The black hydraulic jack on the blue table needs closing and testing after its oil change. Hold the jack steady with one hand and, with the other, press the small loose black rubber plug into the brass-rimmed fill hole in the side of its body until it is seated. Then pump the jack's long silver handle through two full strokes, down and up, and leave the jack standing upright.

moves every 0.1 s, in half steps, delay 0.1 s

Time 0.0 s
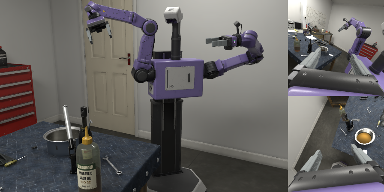C514 R446506593528573438405529491094e509489644 L588511599401507491491489599094e681535673

hold
R500504500 L500504500
R500516500e500518500 L500516500e500518500
R500534500e500536500 L500536500e500536500
R500552500e500552500 L500554500e500552500
R500564500e504554498 L500564500e501558502
R500564500e503554496 L500562500e501556502
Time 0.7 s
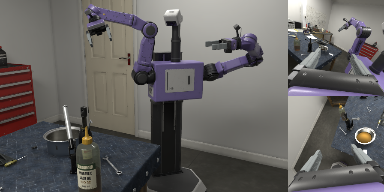C514 R446513593528573438405529491094e510496644 L588518599401507491491489599094e681542674

R500558500e502552499 L500556500e500554500
R500552500e500552500 L500552500e500552500
R500550500e500552500 L500550500e500550500
R500546500e498552501 L500546500e499550498
R500534500e496546505 L500534500e497542499
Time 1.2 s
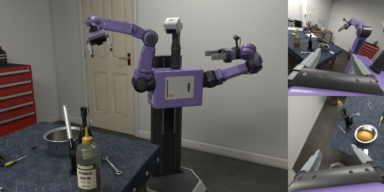C514 R446525593528573438405529491094e510508644 L588530599401507491491489599094e682554674

Le499526498
hold
hold
hold
hold
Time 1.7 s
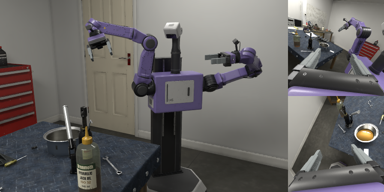C514 R446528593528573438405529491094e509511644 L588533599401507491491489599094e681557673

R499508471495502498500
R497514443490504498500
R495524408485506497500e504512448
R493530388482508496500e505516436
R493538379480510497500e508520428
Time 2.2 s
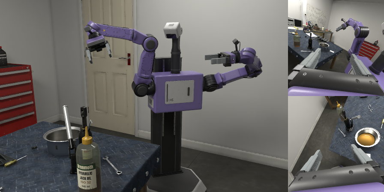C514 R445532580527568432405530492094e510513637 L588534599401507491491489599094e681557673

R494540377478512498497e511524431
R496544380479514499500e516528431
R497546382480516501500e520534431
R497550382481518503500e527540432
R498554384480520506496e532546431
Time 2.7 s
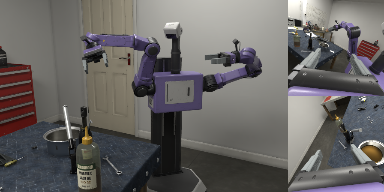C514 R444543550519556419404529498087e513519622 L588534599401507491491489599094e681557673

R499558386481522507500e537552433
R501560389484524508497e543560435
R504564392485528510500e551568437
R506562400488530511500e552570448
R505546432491522509500e532530483
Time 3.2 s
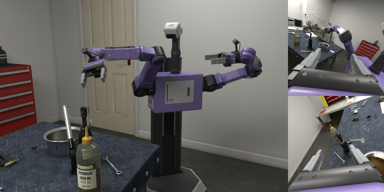C514 R445555529501548412404524512084e522532608 L588533599401507491491489599094e681557673

R503522467e503482523
Re479444554
Re465434566
Re457436568
Re449440567
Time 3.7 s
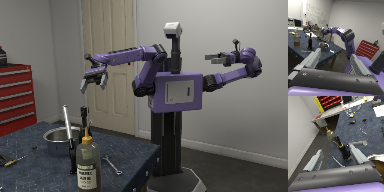C514 R445558525496546411404522516084e518524617 L588533600401507492491489599094e681557673

Re443446568
R502508490501504502497e452462555
R505530461498516505500e489494508
R509548439497526511500e509512479
R509544448497522508500e496504488
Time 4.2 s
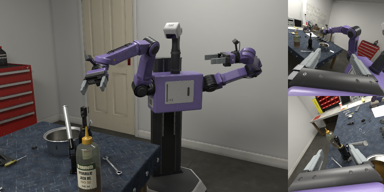C514 R445562519488545411405520523081e512518624 L588533600401507491491489599094e681557673

Re462482522
R499502498498504501500e436470542
Re426470548
R504516482500512504497e456488516
R513546452502528508500e520520460
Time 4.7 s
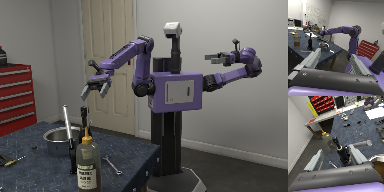C514 R446565516481543412406517529078e500514630 L588533600401507491491489599094e681557673

R525572435506548512500e564542424
R531582439512560514500
R535576459519564510500
R532562483522560504500
R528548501523550497500
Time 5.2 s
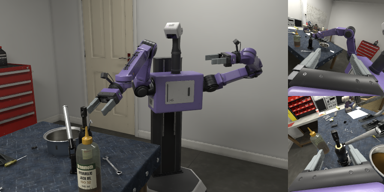C514 R452580504444548432425505566078e505521616 L588534599401507491491489599094e681557673

R524538508520540494500
R519524506513526495500
hold
R501502502504504498500
hold
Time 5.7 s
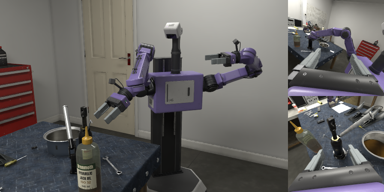C514 R456586506435556449439500579078e504524611 L588534599401507491491489599094e681557673

hold
R497502499
R486512491
R472524481498500501497
R459536469498500501497
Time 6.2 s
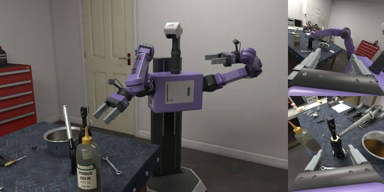C514 R454587504435556449439500579075e503525609 L588534599401507491491489599094e681557673

R454544463
R454542463500498500500
R457538466
R461532469
R465528471e486534469
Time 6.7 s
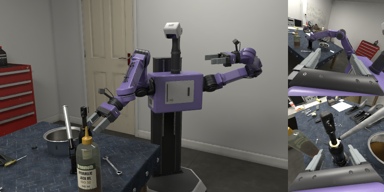C514 R443597496435556449438500579075e497532600 L588534599401507491491489599094e681557673

R469526476e488530472
R474524480
R482516487
R489508492
hold
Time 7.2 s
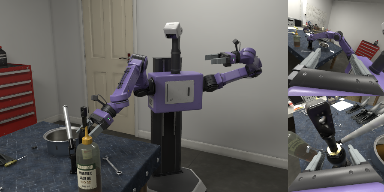C514 R439601492435556449438500578075e494538596 L588534599401507491491489599094e681557673

hold
hold
R500500500500500500460
R500500500500500500460
R500500500500500500460
R500500500500500500490
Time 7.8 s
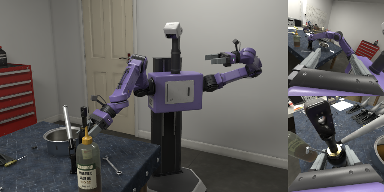C514 R439601492435556449438500578057e494538596 L588534599401507491491489599094e681557673

R500500500500500500490
R500500500500500500490
R500496500
R500490500
R500480500
R500468500
R500454500
R501444502
R505440504
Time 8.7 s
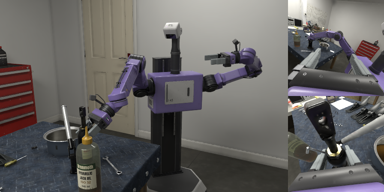C514 R437599491436558450438500579057e492537597 L587534598401507492491489599094e681557673

R512442510494500505500
hold
hold
hold
hold
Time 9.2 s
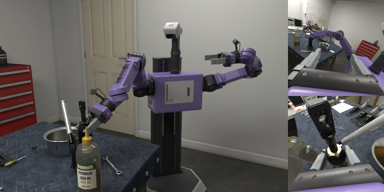C514 R438594492435557449438500579057e492535598 L587534598401507491491489599094e681557673

hold
R506478508
R507476510
R507474510
R508472511
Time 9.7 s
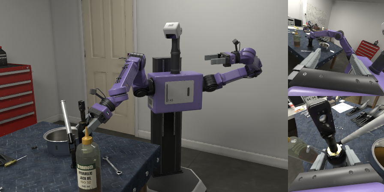C514 R438593492435556449438500579057e492535598 L587534598401507491491489599094e681557673

R508472511
hold
R507480510498500505500
R506482508
hold
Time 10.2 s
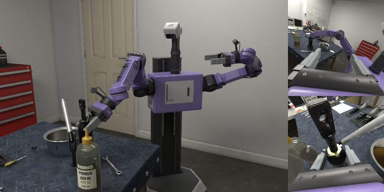C514 R439592492435556449438500579057e493534599 L587534598401507491491489599094e681557673

hold
Re483498502
Re461498507
R506482508e435496509
Re410500513
Re399506514
Re416512512
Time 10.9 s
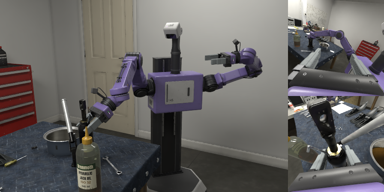C514 R438593492434556450439499579057e484534600 L587534598401507491491489599094e681557673

Re403520513
Re396532512
Re425530508
Re428540504
Re423548504
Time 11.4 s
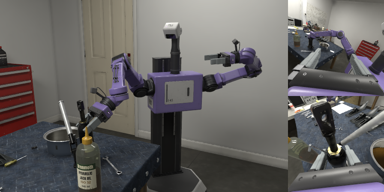C514 R439593492434556449439499579057e466540602 L587534598401507491491489599094e681557673

R507478505498498501500e440546502
R507480505e448548500
Re454550499
Re461550498
Re467550497
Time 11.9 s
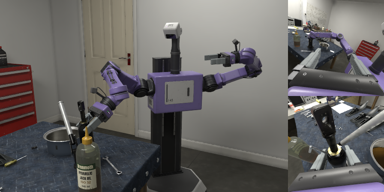C514 R439593492435556450438499579056e454551602 L587534598401507491491489599094e681557673

Re471550497
R518478518
R533478533
R556478554497496504500
R573478570
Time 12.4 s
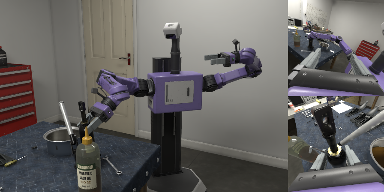C514 R441593495434556449438499579056e448557604 L587534598401507492491489599094e681557673

R586478582496496502500
R591480588496496502500
R595480590
R596480592497496504500
R597478591497496504500e497482515
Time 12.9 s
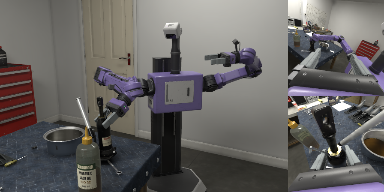C514 R458592512435555448437499577056e445554610 L587534598401507492491489599094e681557673

R597478591496494505500e501480511
R596480590e508476507
R593480587495494503500e516466505
R586482579497494504500e522464502
R580484571496494505500e524464499
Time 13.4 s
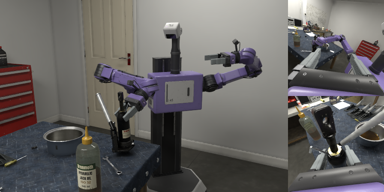C514 R478591530437554444434500575056e446549611 L587534598401507492491489599094e681557673

R568488561496492505500e526470498
R558494551496492505500e523474497
R542504537e518484495
R528512524498494505500e514490493
R516516514e509500491
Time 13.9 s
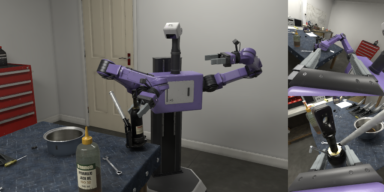C514 R490592541439553441430500572056e450546610 L588534599401507492491489599094e681557673

R509518509e505500493
R504516507e505502493
R504514507e505502493
R504512507e503502494
R503518505e501506493
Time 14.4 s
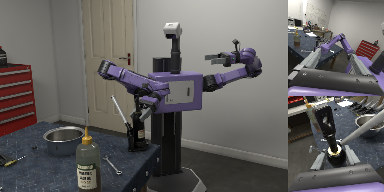C514 R492597542439551439429500571056e451547608 L588534599401507491491489599094e681557673

R498518501e500506496
R495518498e496506497
Re494508501
Re492508502
R490514494
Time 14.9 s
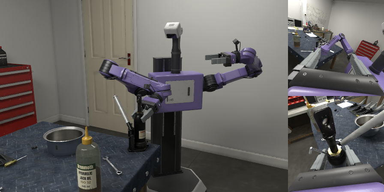C514 R493598543439550439429500571056e452547607 L588534600401507491491489599094e681557673

hold
R494512497
R496518500504500495519
R498516501
hold
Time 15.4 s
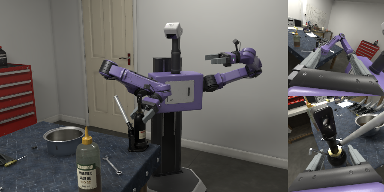C514 R493600543439551439429500571075e452547607 L588534599401507492491489599094e681557673

hold
R503500505
R513488516
R531468533
R551440550
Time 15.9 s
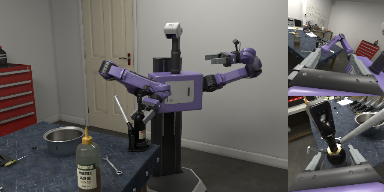C514 R495598545440552440429500571075e453546607 L588534599401507491491489599094e681557673

R563420560498498501497
R556400547498492501500
R540386529498486501494
R510376506498484501500
R485376492498484501495
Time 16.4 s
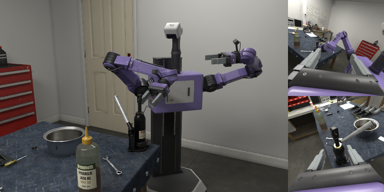C514 R505577554444551435424500565068e457535614 L588534599401507491491489599094e681557673

R449396479502488499500
R416420469505494497494e432538538
R389448465508500494500e423566522
R377464463510504493495e427582511
R372478467510508493500e434588507 L484510490501498497500
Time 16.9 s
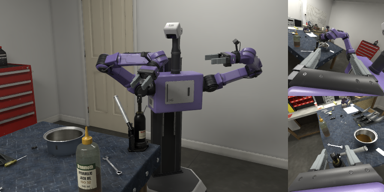C514 R487559548449555434421500562052e442544622 L588533599401507491491489599094e681557673

R371488473510508493496e445592506 L463524481501494493500
R370502480511510490500e450594508 L437542465502488490500
R366518485511510490496e456594512 L415556454502484486495
R367532491512510489500e463592515 L403564449502482486500
R370542498512510489497e468588521 L402566445501482484497
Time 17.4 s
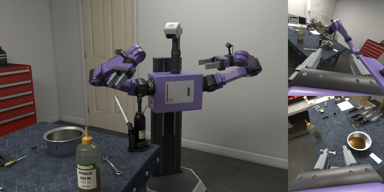C514 R459560543450565443425501566044e431565624 L574542592402515484482489598089e678552667

R373548503512512489500 L401566445501482484500
R375552507512512489497 L403566445501482484497
R375552507513512486500 L402564447501482484500
R375552507513512486497 L402566447501480484497
R377552506513512486500 L404564446501480484500
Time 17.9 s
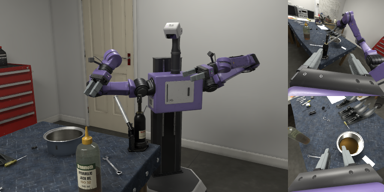C514 R431571544453575454431501572035e426580630 L553557580408526472468492594080e665542653

R379554507511510487500 L403566445502480486500
R379556507511510487500 L403566445503480485500
R381560506513510486496 L404566446502482483500
R382566508512512485500 L404564446501482484500
R387568507512512485500 L404564446501482484500
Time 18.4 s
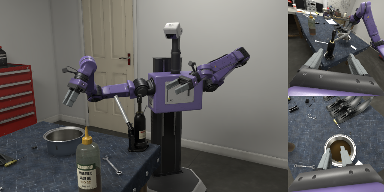C514 R404584546458584465437501578031e426587633 L531572568416538460455495589080e642532641

R390572510511512483500 L408562449502480486500
R392574509511510483500 L414558452502482486500
R395578510510510481500 L428548461501484488500
R396578509510510481500 L443536469500488491500
R405580504509510482500 L467522479499492494500
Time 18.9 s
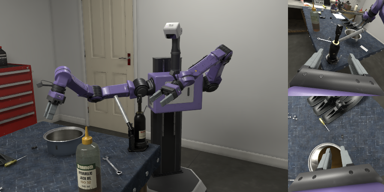C514 R380602548469592476444503583031e426586632 L513584558426546451444499583080e615529636

R417580501507508487500 L484510490
R437574497503506492500
R460562492501504497500
R479540491
hold
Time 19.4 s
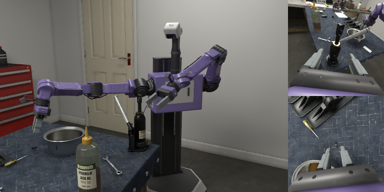C514 R366617548475595481447503585031e428578626 L511585557428547450443500582080e611529636

hold
hold
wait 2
R500500500
R499506498500500500496 L497502499499496503497
R492528493501500502500 L488510502496484505500
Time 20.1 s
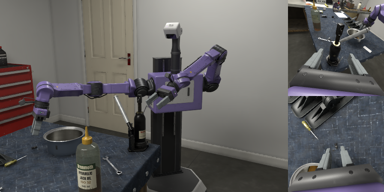C514 R366618547475595480448504585027e428578626 L511585557428547449443500582077e611529636

R489544488 L479516504495476507500
R488538490 L483514502496480505500
L491506500497488504500e488500499
Le511508487
R504496498 Le522512482
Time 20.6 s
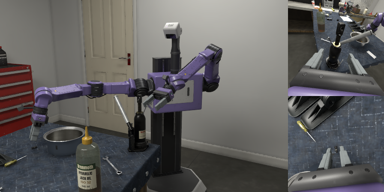C514 R364624545474595481447503585027e429577623 L508587557433543440433500574077e606528637

Le526516480
Le528520476
Le533526472
Le539534466
R501498502 Le544546459
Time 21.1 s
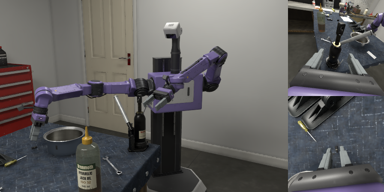C514 R364624545474595481447503585027e429577623 L508587557433543440433500574077e612533632

Le550560453
Le550574449
Le548586450
Le542594451
Le535604455
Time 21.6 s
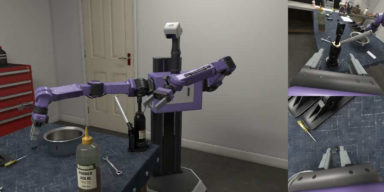C514 R364624545474595481447503585027e429577623 L508587557433543440433500574077e622549621

R499504498501500502497 L496502497e518600461
R492528493 L478516484496492502500e484582470
R487550489 L459528469496488505500
R482562487499500503500 L446534458496488505500
R485554488 L449532454
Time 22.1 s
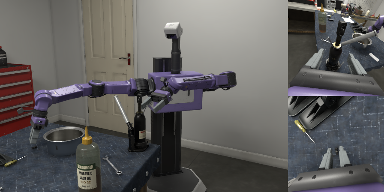C514 R362633544473594481447502585024e432577618 L502592552436541435429500570077e618566615

R489532492 L455528458
R495514496500498500500 L463524463
L467520468
R500502500 L471518470
L478512480
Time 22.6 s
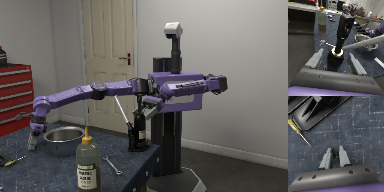C514 R361635543473594481447502585024e434579614 L495597545436541435429500570077e607571614

L488506490
hold
hold
hold
R500502500500500500476 L499500498500500500460
L499500498500500500460
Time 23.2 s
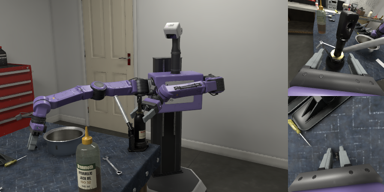C514 R361635543473594481447501585022e434578614 L493597543436540435429500570075e605571614

L499500498500500500460
L500500500500500500490
L500500500500500500490
L500500500500500500490
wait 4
Re495508503
hold
Re496516505 Le499500498
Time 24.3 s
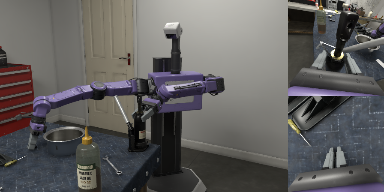C514 R361635543472594481447501585011e434579614 L493597543436540435429500570056e605571614

hold
hold
Re499512503 Le499500498
hold
hold
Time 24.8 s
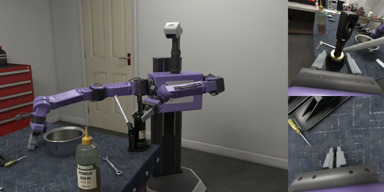C514 R362635543473594481447501585011e434582615 L493597543436540435429500570056e605571614

Re500512500 Le499500498
hold
hold
R505482504e489506517 Le502500499
R511460508
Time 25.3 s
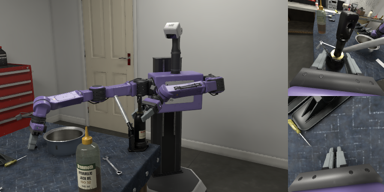C514 R361635543473594481447501585011e433583615 L493597543436540435429500570056e605571614

R520426517500502500500
R526406525498508496500
R529404546499528489500
R526412568497548481500
R536430578500562473500
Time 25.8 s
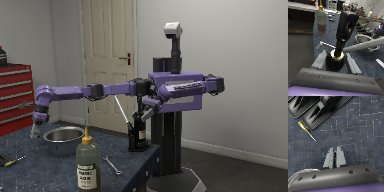C514 R366618549474595483455503589011e427580627 L493597543436541435429500570056e605571614

R552446579501566468500
R576464571506564463500 L499500498
R592476565507562458500
R608488556509560452500e491496548
R620498548510558450500e491494552
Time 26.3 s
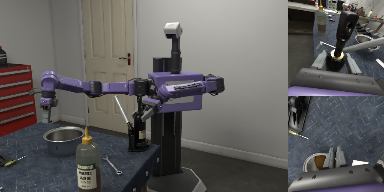C514 R380608565492599493503507600011e424580639 L493597543436541435429500570056e605571614

R631504540511554447500
R639508533512550444500
R644510526512548442500
R643512520514546441500
R645512514516544440500
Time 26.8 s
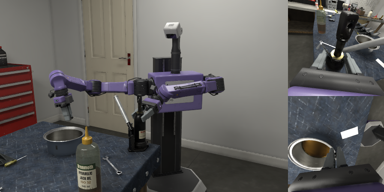C514 R409609573529596497542491590011e423583650 L493597543436541435429500570056e605571614

R645512510517542442500
R645510505517540442500e506564533
R645508501519540441500
R642506496519540438500
R642504491521540437500
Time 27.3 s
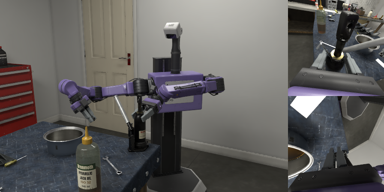C514 R440611575564577492557459571011e424597657 L493597543436541435429500570056e605571614

R639500486524538438500
R637496482525538440500
R634494480528538440500
R631492474529538440500
R627488472532538440500e548574518
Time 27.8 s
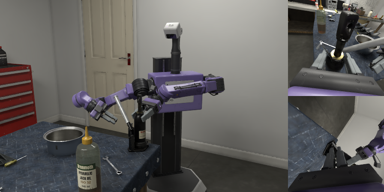C514 R470611572587545481549424543011e433619660 L493597543436541435429500570056e605571614

R619484469533536442500e541554522
R597484474529530451500e527534522
R572486478525524462500e501498524
R555486480521520471500e458426531
R551488480520518474500e434378525
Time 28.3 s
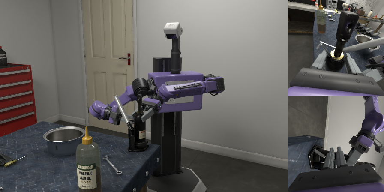C514 R492609566592518466525404516011e436622666 L493597543436541435429500570056e605571614

R562488472523520470500e433362506
R573490462527524466500e449380477
R572496456524520472500e465416455
R557502459516514483500e481454447
R536502470
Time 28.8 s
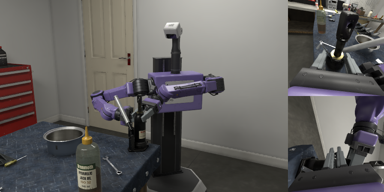C514 R506606560589506456505400497011e425599661 L493597543436541435429500570056e605571614

hold
hold
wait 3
R499502498
R498506496
R497508495
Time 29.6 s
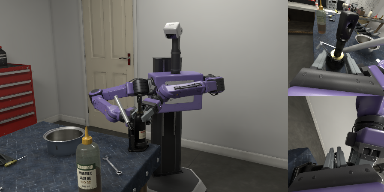C514 R509607557589505454503400495011e424598658 L493597543436541435429500570056e605571614

R497508495
R498506496
hold
hold
hold
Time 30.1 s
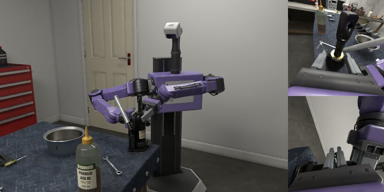C514 R509608556589505454503400495011e424599657 L493597543436541435429500570056e605571614

R500498500
R501494502
R501488502498500501500
R498490501
R496494497
R495498496
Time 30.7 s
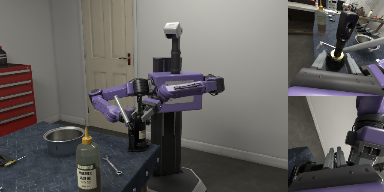C514 R508606556589505454504400496011e424598658 L493597543436541435429500570056e605571614

R495500496
R495500496
R493500495
R492500493
R491500491
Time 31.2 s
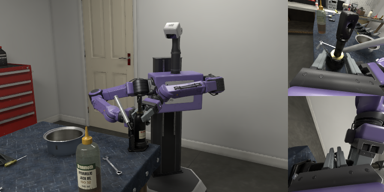C514 R507606556589505454504400496011e424598657 L493597543436541435429500570056e605571614

R489500492
R488502490
R487502489
R484502486
R483502484
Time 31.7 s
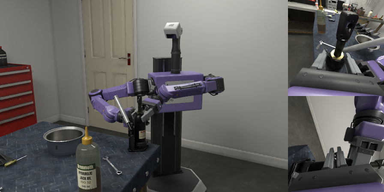C514 R506606555589505455504400496011e424598656 L493597543436540435429500570056e604572614

R481502485
R481502485
R478502484 L504500503
R481502485
R481502485
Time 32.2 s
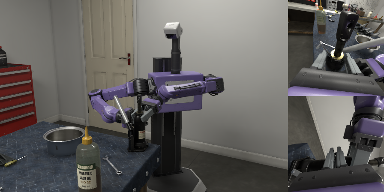C514 R505606554590505456504400496011e424598655 L493597543436540435429500570056e604572614

R477502483
R474502480
R474502480
R471502479
R500500500500500500500 L500500500500500500500
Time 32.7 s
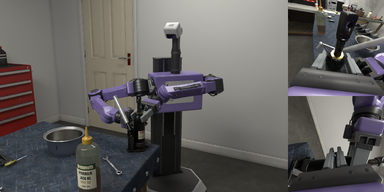C514 R504606553591505458504400496011e424598654 L492597542435539435429500570056e603572614

hold
hold
hold
hold
hold
hold
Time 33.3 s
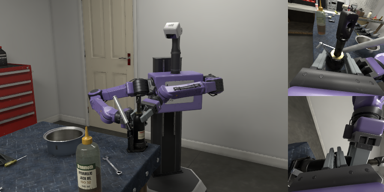C514 R504606553590505457503400496011e424598654 L492597542435539435429500570056e603572614

R505500504
hold
hold
R505500506
hold
hold
R501498502500500500500
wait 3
R501498502500500500510
R501498502500500500509
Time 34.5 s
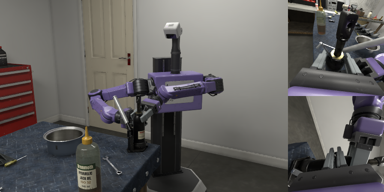C514 R504606553590505457503400496011e424598655 L492597542435539435429500570056e603572614

hold
hold
hold
R490500516500498500500
R475500538
R452498559501496506500
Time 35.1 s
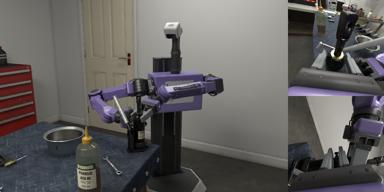C514 R502606555590505457503400496020e424599658 L492597542435539435429500570056e603572614

R431498570500494513503
R415492574500488525500
R406484574501482533507
R404468566501480540500
R405452556503478544509
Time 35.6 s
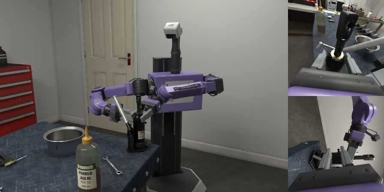C514 R484603571591522465522403497030e427595674 L492597542435539435429500571056e603572614

R410434540505478545500
R417420527508478545510
R429410510509478547500
R439402496510478549503
R450402474513478552500
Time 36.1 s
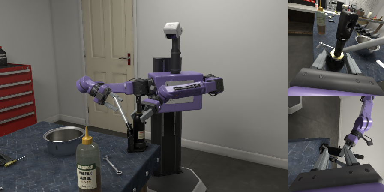C514 R466586576582554481555416498052e424584666 L492597542435539435429500570056e604572614

R461406455514476553500
R481430442516478548500
R497458438516482539500
R507482440515486533500
R512496449512490523500
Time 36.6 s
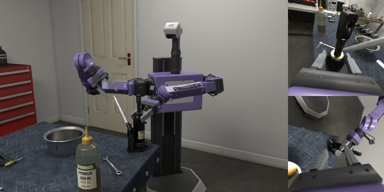C514 R461573565560580500580440500052e425577634 L492597542435539435429500570056e604572614

R514500461508494516500e527502427
R515504472506496511500
R509504477503496510500
R505504484504496507500
hold
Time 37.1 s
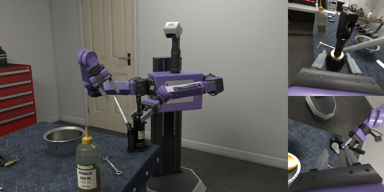C514 R464574559552585506585448501052e429576623 L492597542435539435429500570056e604572614

hold
hold
hold
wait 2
R501498502
hold
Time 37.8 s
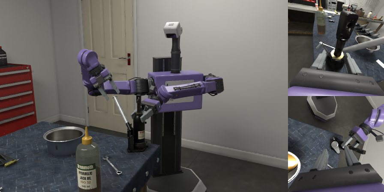C514 R464574558551585507586448501052e430575623 L492597542435539435429500570056e604572614

hold
hold
R509518500500500500497
R518534500500500500496
R527546500
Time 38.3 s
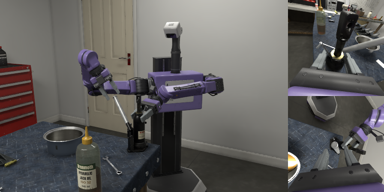C514 R465576559551586507586449501048e429576624 L492597542435539435429500571056e604572614

R528546501
R526540502497500499500
R522534502
R514524502
hold
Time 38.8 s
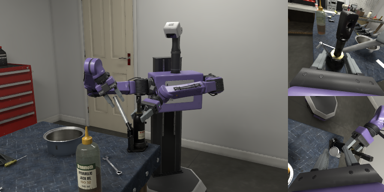C514 R470585559551586506586448502048e427578627 L492597542435539435429500571056e604572614

R503504501
hold
R500500500500500500460
R500500500500500500460
R500500500500500500470
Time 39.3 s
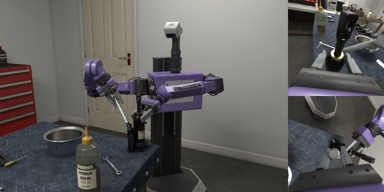C514 R471585559552585506586448502025e427578628 L492597542435539435429500571056e604572614

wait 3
R500502500
R497510506493500495500
R492520511485500490500
R487534518475500482500
R484544522468500478500
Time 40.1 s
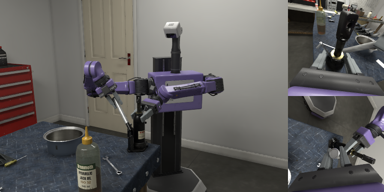C514 R469588560556583499582444506025e425580635 L492597542435539435429500570056e604572614

R483552524464500474500
R484556522464500474500
R487558518464500474500
R490560515464500474500
R492560511463500472500
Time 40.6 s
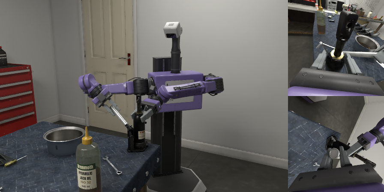C514 R466600565572566478570432524025e423589657 L492597542435540435429500570056e604572614

R495560507463500472500
R497556504467500476500e514538553
R498548501471500479500
R499538498476500485500
R499530498483500489500
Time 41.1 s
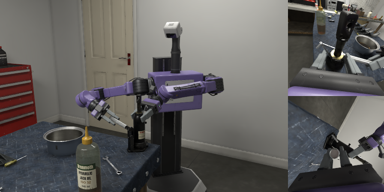C514 R466611566582544464556429542025e426598669 L492597542435540435429500571056e604572614

R499520498489500492500
R499514498493500495500
R497510499
R498508501496502497500
R498506501
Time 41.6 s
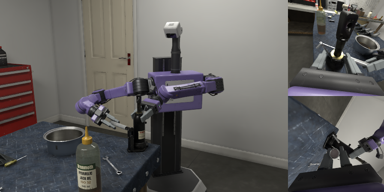C514 R466614565584538461553429547025e427600670 L492597542435540435429500570056e604572614

hold
R498502501500500500500
R498502501
hold
hold
R496492502507500505500
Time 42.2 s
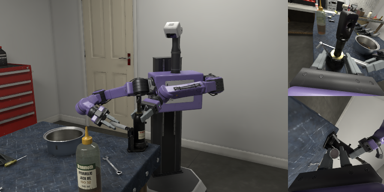C514 R466615565584537461553430547025e427601670 L492597542435540435429500570056e604572614

R497480504515500510500
R497462504525500518500
R496450502532500522500
R500442500535500524500
R503440496536500526500
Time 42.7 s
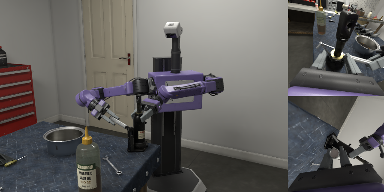C514 R466607566578554469562430534025e424593665 L492597542436539434429500570056e604572614

R505440493536500526500
R508442489536500526500
R512442485536500526500
R513444482535500524500
R514448479535498524500
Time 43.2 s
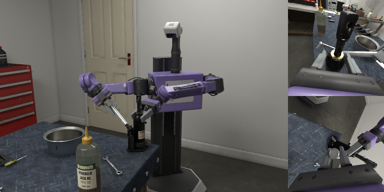C514 R467594563564576488577437514025e423583647 L492597543435539435429500570056e604572614

R516454478533498524500
R516460478528500519500
R515468481522500516500
R510478485515500512500
R508486489511500508500
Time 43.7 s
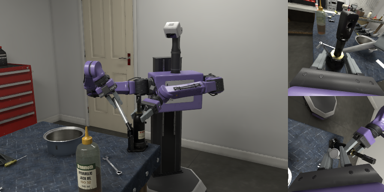C514 R470585559552585506586448502025e427578629 L492597543435539435429500570056e604572614

R505492493
R503498496
R497508504493500495500 L498502501
R492518511485500488500
R488534520474500480500
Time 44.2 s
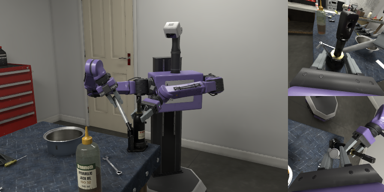C514 R470586559553585505585447502025e427578630 L492597543435539435429500570056e604572614

R483546523467500476500
R483556524464500474500
R484558522461500473500
R487560518460498471500e496532608
R490562515460500471500
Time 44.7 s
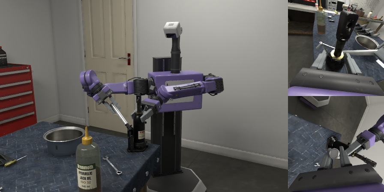C514 R467597564568571483573434519025e423585653 L492597543435540435429500570056e604572614

R491564509461500473500
R494562505461500473500
R496558502465500476500
R498550501468500478500
R500540500476500483500
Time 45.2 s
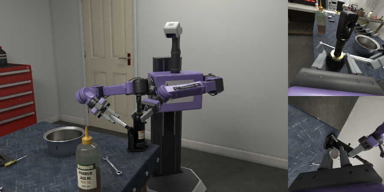C514 R466609566581548466559429539025e425594668 L492597543436540435429500570056e604572614

R501530497483500489500
R501522497489500492500
R501516497493500495500
R499512498495500496500 L501500497
R499508498496500497500
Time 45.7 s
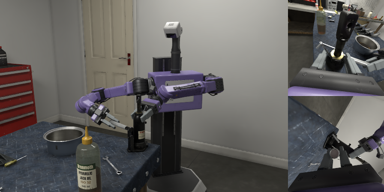C514 R466614566584538462553429547025e426598670 L492597543436540435429500570056e604572614

R500506500
R500504500499502498500
hold
hold
L499500498
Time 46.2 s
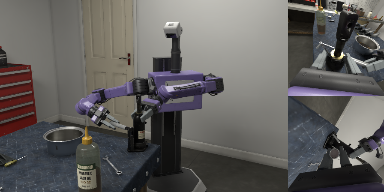C514 R466615565584537461553429547025e427599671 L492597543435540435429500570056e604572614

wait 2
R498492501507500505500
R496480502515500510500
R496462502524500517500
R498452501529500521500
R501444497534500525500
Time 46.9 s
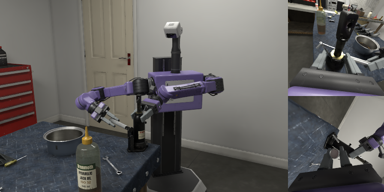C514 R466609566580549466559429538025e425594668 L492597543435539435429500570056e604572614

R503442496536498526500
R506442490536500526500
R508442489535500524500
R510444484535500524500
R513446482535500524500
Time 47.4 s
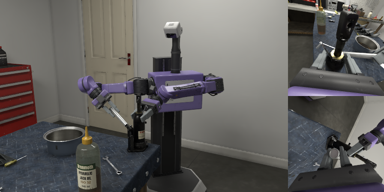C514 R467597564568572483574435518025e423584653 L492597543436539434429500570056e604572614

R514450479535498524500
R516454478533500524500
R516460478528500519500
R514468479522500516500
R512478485516500510500
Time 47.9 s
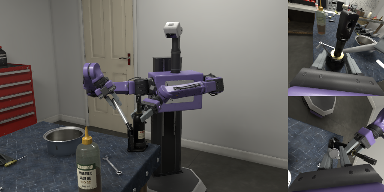C514 R470587560554584503584446503025e426579632 L492597543435539435429500570056e604572614

R508486489510500506500
R505494493
R503498496501500502500
hold
hold
hold
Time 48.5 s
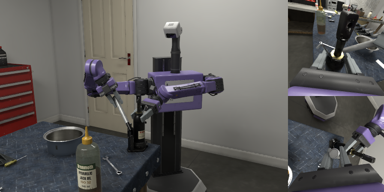C514 R470585559551586507586449501025e427578627 L492597543435540435429499570056e604572614

R502500499500500500500
hold
hold
R502500499
R502500499500500500532 L499500498499500498524
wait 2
L501500502
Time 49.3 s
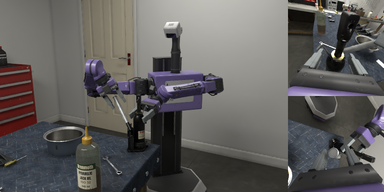C514 R471585559551586507586449501057e427578627 L492597542436540435429500570080e603572614

R496490500 L507496510
R483468498 L524486524
R475444486496496505500 L542476541
R477428465486490512500 L558468560
R496424450475478522504 L568468573
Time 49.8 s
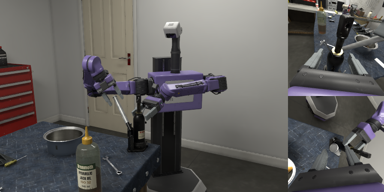C514 R467577556549587506587451504057e430576623 L498594548436540435429500570080e612568614

R528430445468466530500 L573474584
R555438453466456538504 L575480592
R574448468469450544500e545424461 L576486598
R578458482473448543504e542420476 L577486600
R580468494478446543500e539422489 L577488600
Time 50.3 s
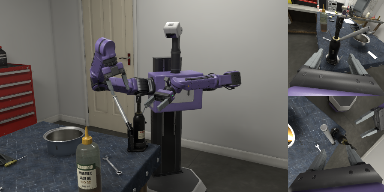C514 R478564547524597496589480541069e439562611 L514590568435539435429500570080e632563617

R580478501480446544504e541424492 L577488600
R578488507484444547500e544426497 L575490601
R574494508488444547503e546428498 L574490599
R570502513491446548500e546440496 L571490592
R566508513493446547500e545450495 L562492580
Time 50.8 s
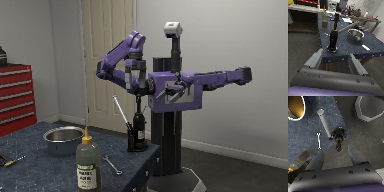C514 R494562548492599488564514575076e449545610 L531587590435539435429500570080e650558626

R562516515495446547500 L549494564
R557520513497446547503 L534496548
R550526514498448548500
R543530514501450549500 L507500510
R534536514502450551500
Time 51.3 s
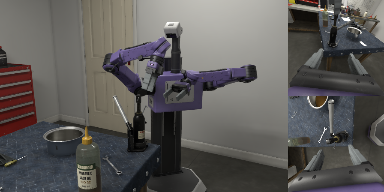C514 R507566552463590477520532592079e459537609 L538586599436540435429500570080e657557632

R526540511505450552500
R521544509507450553500
R513546507510452553500
R505552506512452553500
R496556505513454552500
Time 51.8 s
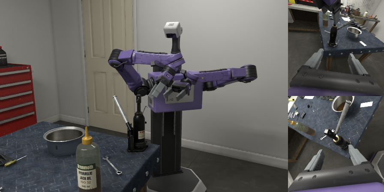C514 R511576553441571462472525593079e467532608 L538586599436540435429500570080e657557632

R487558505516456548500
R481554503518462543500
R482544500515470533500
R487532500510480524500
hold
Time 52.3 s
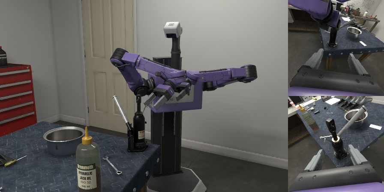C514 R508587554433557452443502582079e469531607 L538586599436540435429500570080e657557632

R498506501503496505500
hold
hold
R484514490499498498500
R467528479499498498497
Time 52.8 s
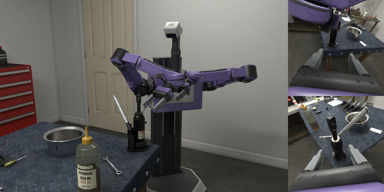C514 R507588554433556451441500581079e469532607 L538586599436540435429500570080e657557632

R451540471
R448542469
R452538469
R458534472
R466528473
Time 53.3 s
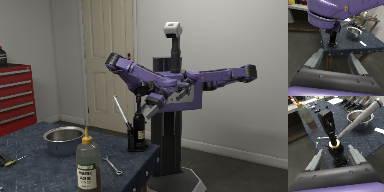C514 R497597547433556451441500581076e461538606 L538586599436540435429500570080e657557632

R468526478
R480516483499498498500
R489510492
hold
hold
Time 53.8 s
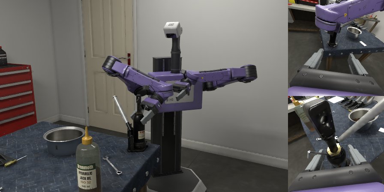C514 R492601544434556450440501580076e458541606 L538586599436540435429500570080e657557632

R500500500
R500500500500500500460
R498500501500500500460
R500500500500500500460
R500500500500500500490
R500500500500500500490
R500500500500500500490
R500496500
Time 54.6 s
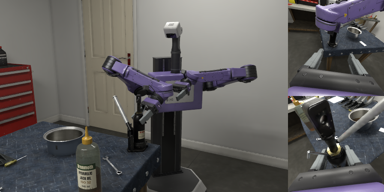C514 R492601544434556450440501580057e458541606 L538586599436540435429500570080e657557632

R500490500
R500480500
R500466500
R500452500
R505440504
R512436510
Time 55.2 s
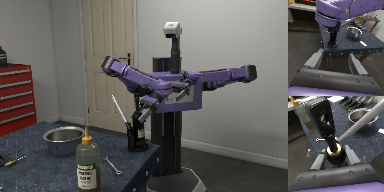C514 R491597543435558452440500580057e456540608 L538586598436540435429500570080e657557632

R511452508
hold
hold
hold
hold
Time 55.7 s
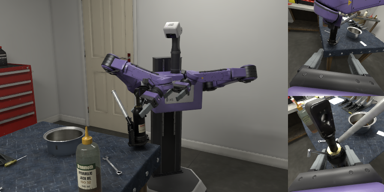C514 R492593543435558451440501580057e457538609 L538586598436540435429500570080e657557632

R505484509497500504500
R503484505
R489484492498502505500
R473484474
R452482455496504505500
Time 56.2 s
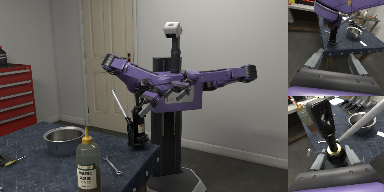C514 R490592541434557452441500581057e456539609 L538586599436540435429500570080e657557632

R438480442496506505500
R426478432496508505500
R424478429497508506500
R424476427496506505500
R424476427496506505500
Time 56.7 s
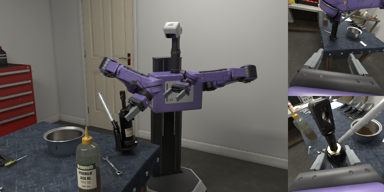C514 R473591525430555454445500584057e453543608 L538586598436540435429500570080e657557632

R421476426497508504500
R421476426498508505500
R422476428498508505500
R424476429497508506500
R429476433496508505500
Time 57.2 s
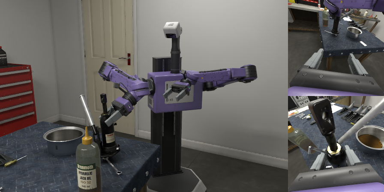C514 R454590507427554459451500587057e454549603 L538586598436540435429500570080e657557632

R434478438497508506500
R444482448497508506500
R453486457497508506500
R468494469498506505500
R481500481498506505500
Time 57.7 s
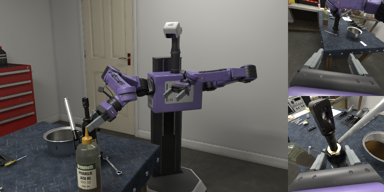C514 R440592495423552463457501590057e459554596 L537586598436540435429500570080e657557632

R493504495
R503506501
R507506505
R508508507
R508506507
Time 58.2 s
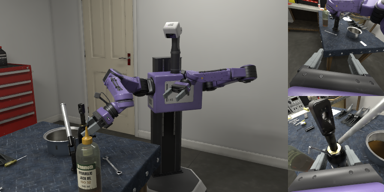C514 R438597493422552464458500591057e460557594 L537586598436540435429500570080e657557632

R508506507
R508504507
R506508508
hold
hold
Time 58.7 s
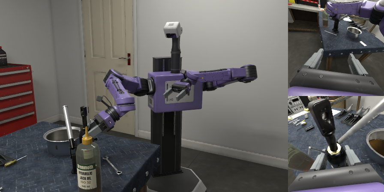C514 R439600493421550463458500591057e461558594 L538586599436540435429500570080e657557632

R496504502
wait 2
R500504504
R500512504503500496523
R500512504
hold
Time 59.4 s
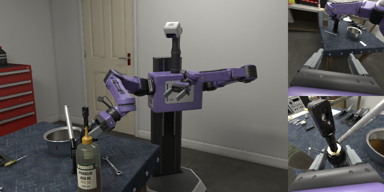C514 R439600494422550464458500591080e461559594 L538586599436540435429500570080e657557632

hold
R504504503
R518492509
R534478518
R555464528
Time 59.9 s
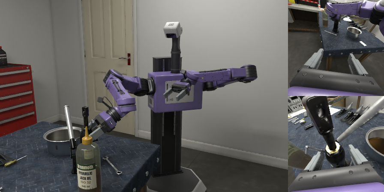C514 R442600495422551464458500591080e460557594 L538586599436540435429500570080e657557632

R567454533500500500506
R571446533
R571440533500502500507
R566440531
R558442528500502500503
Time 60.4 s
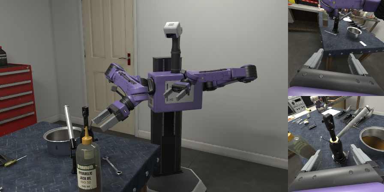C514 R458587503422551464458500591094e463549597 L538586599436540435429500570080e657557632

R546452523
R536464517
R521480509502500499500
hold
hold
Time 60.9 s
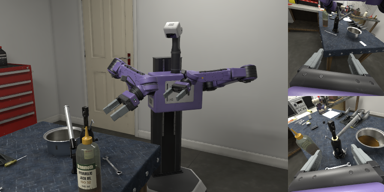C514 R464581505422551464458500591094e466544598 L538586599436540435429500570080e657557632

hold
hold
hold
hold
hold
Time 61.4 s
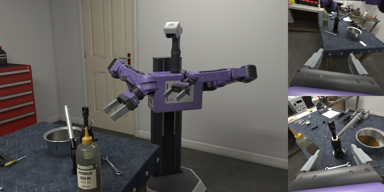C514 R464581505422551464458500591094e466544598 L538586599436540435429500570080e657557632

hold
hold
hold
hold
hold
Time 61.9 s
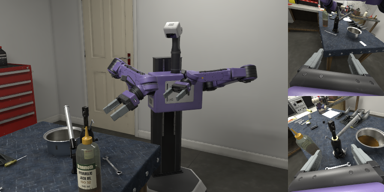C514 R464581505422551464458500591094e466544598 L538586599436540435429500570080e657557632

done
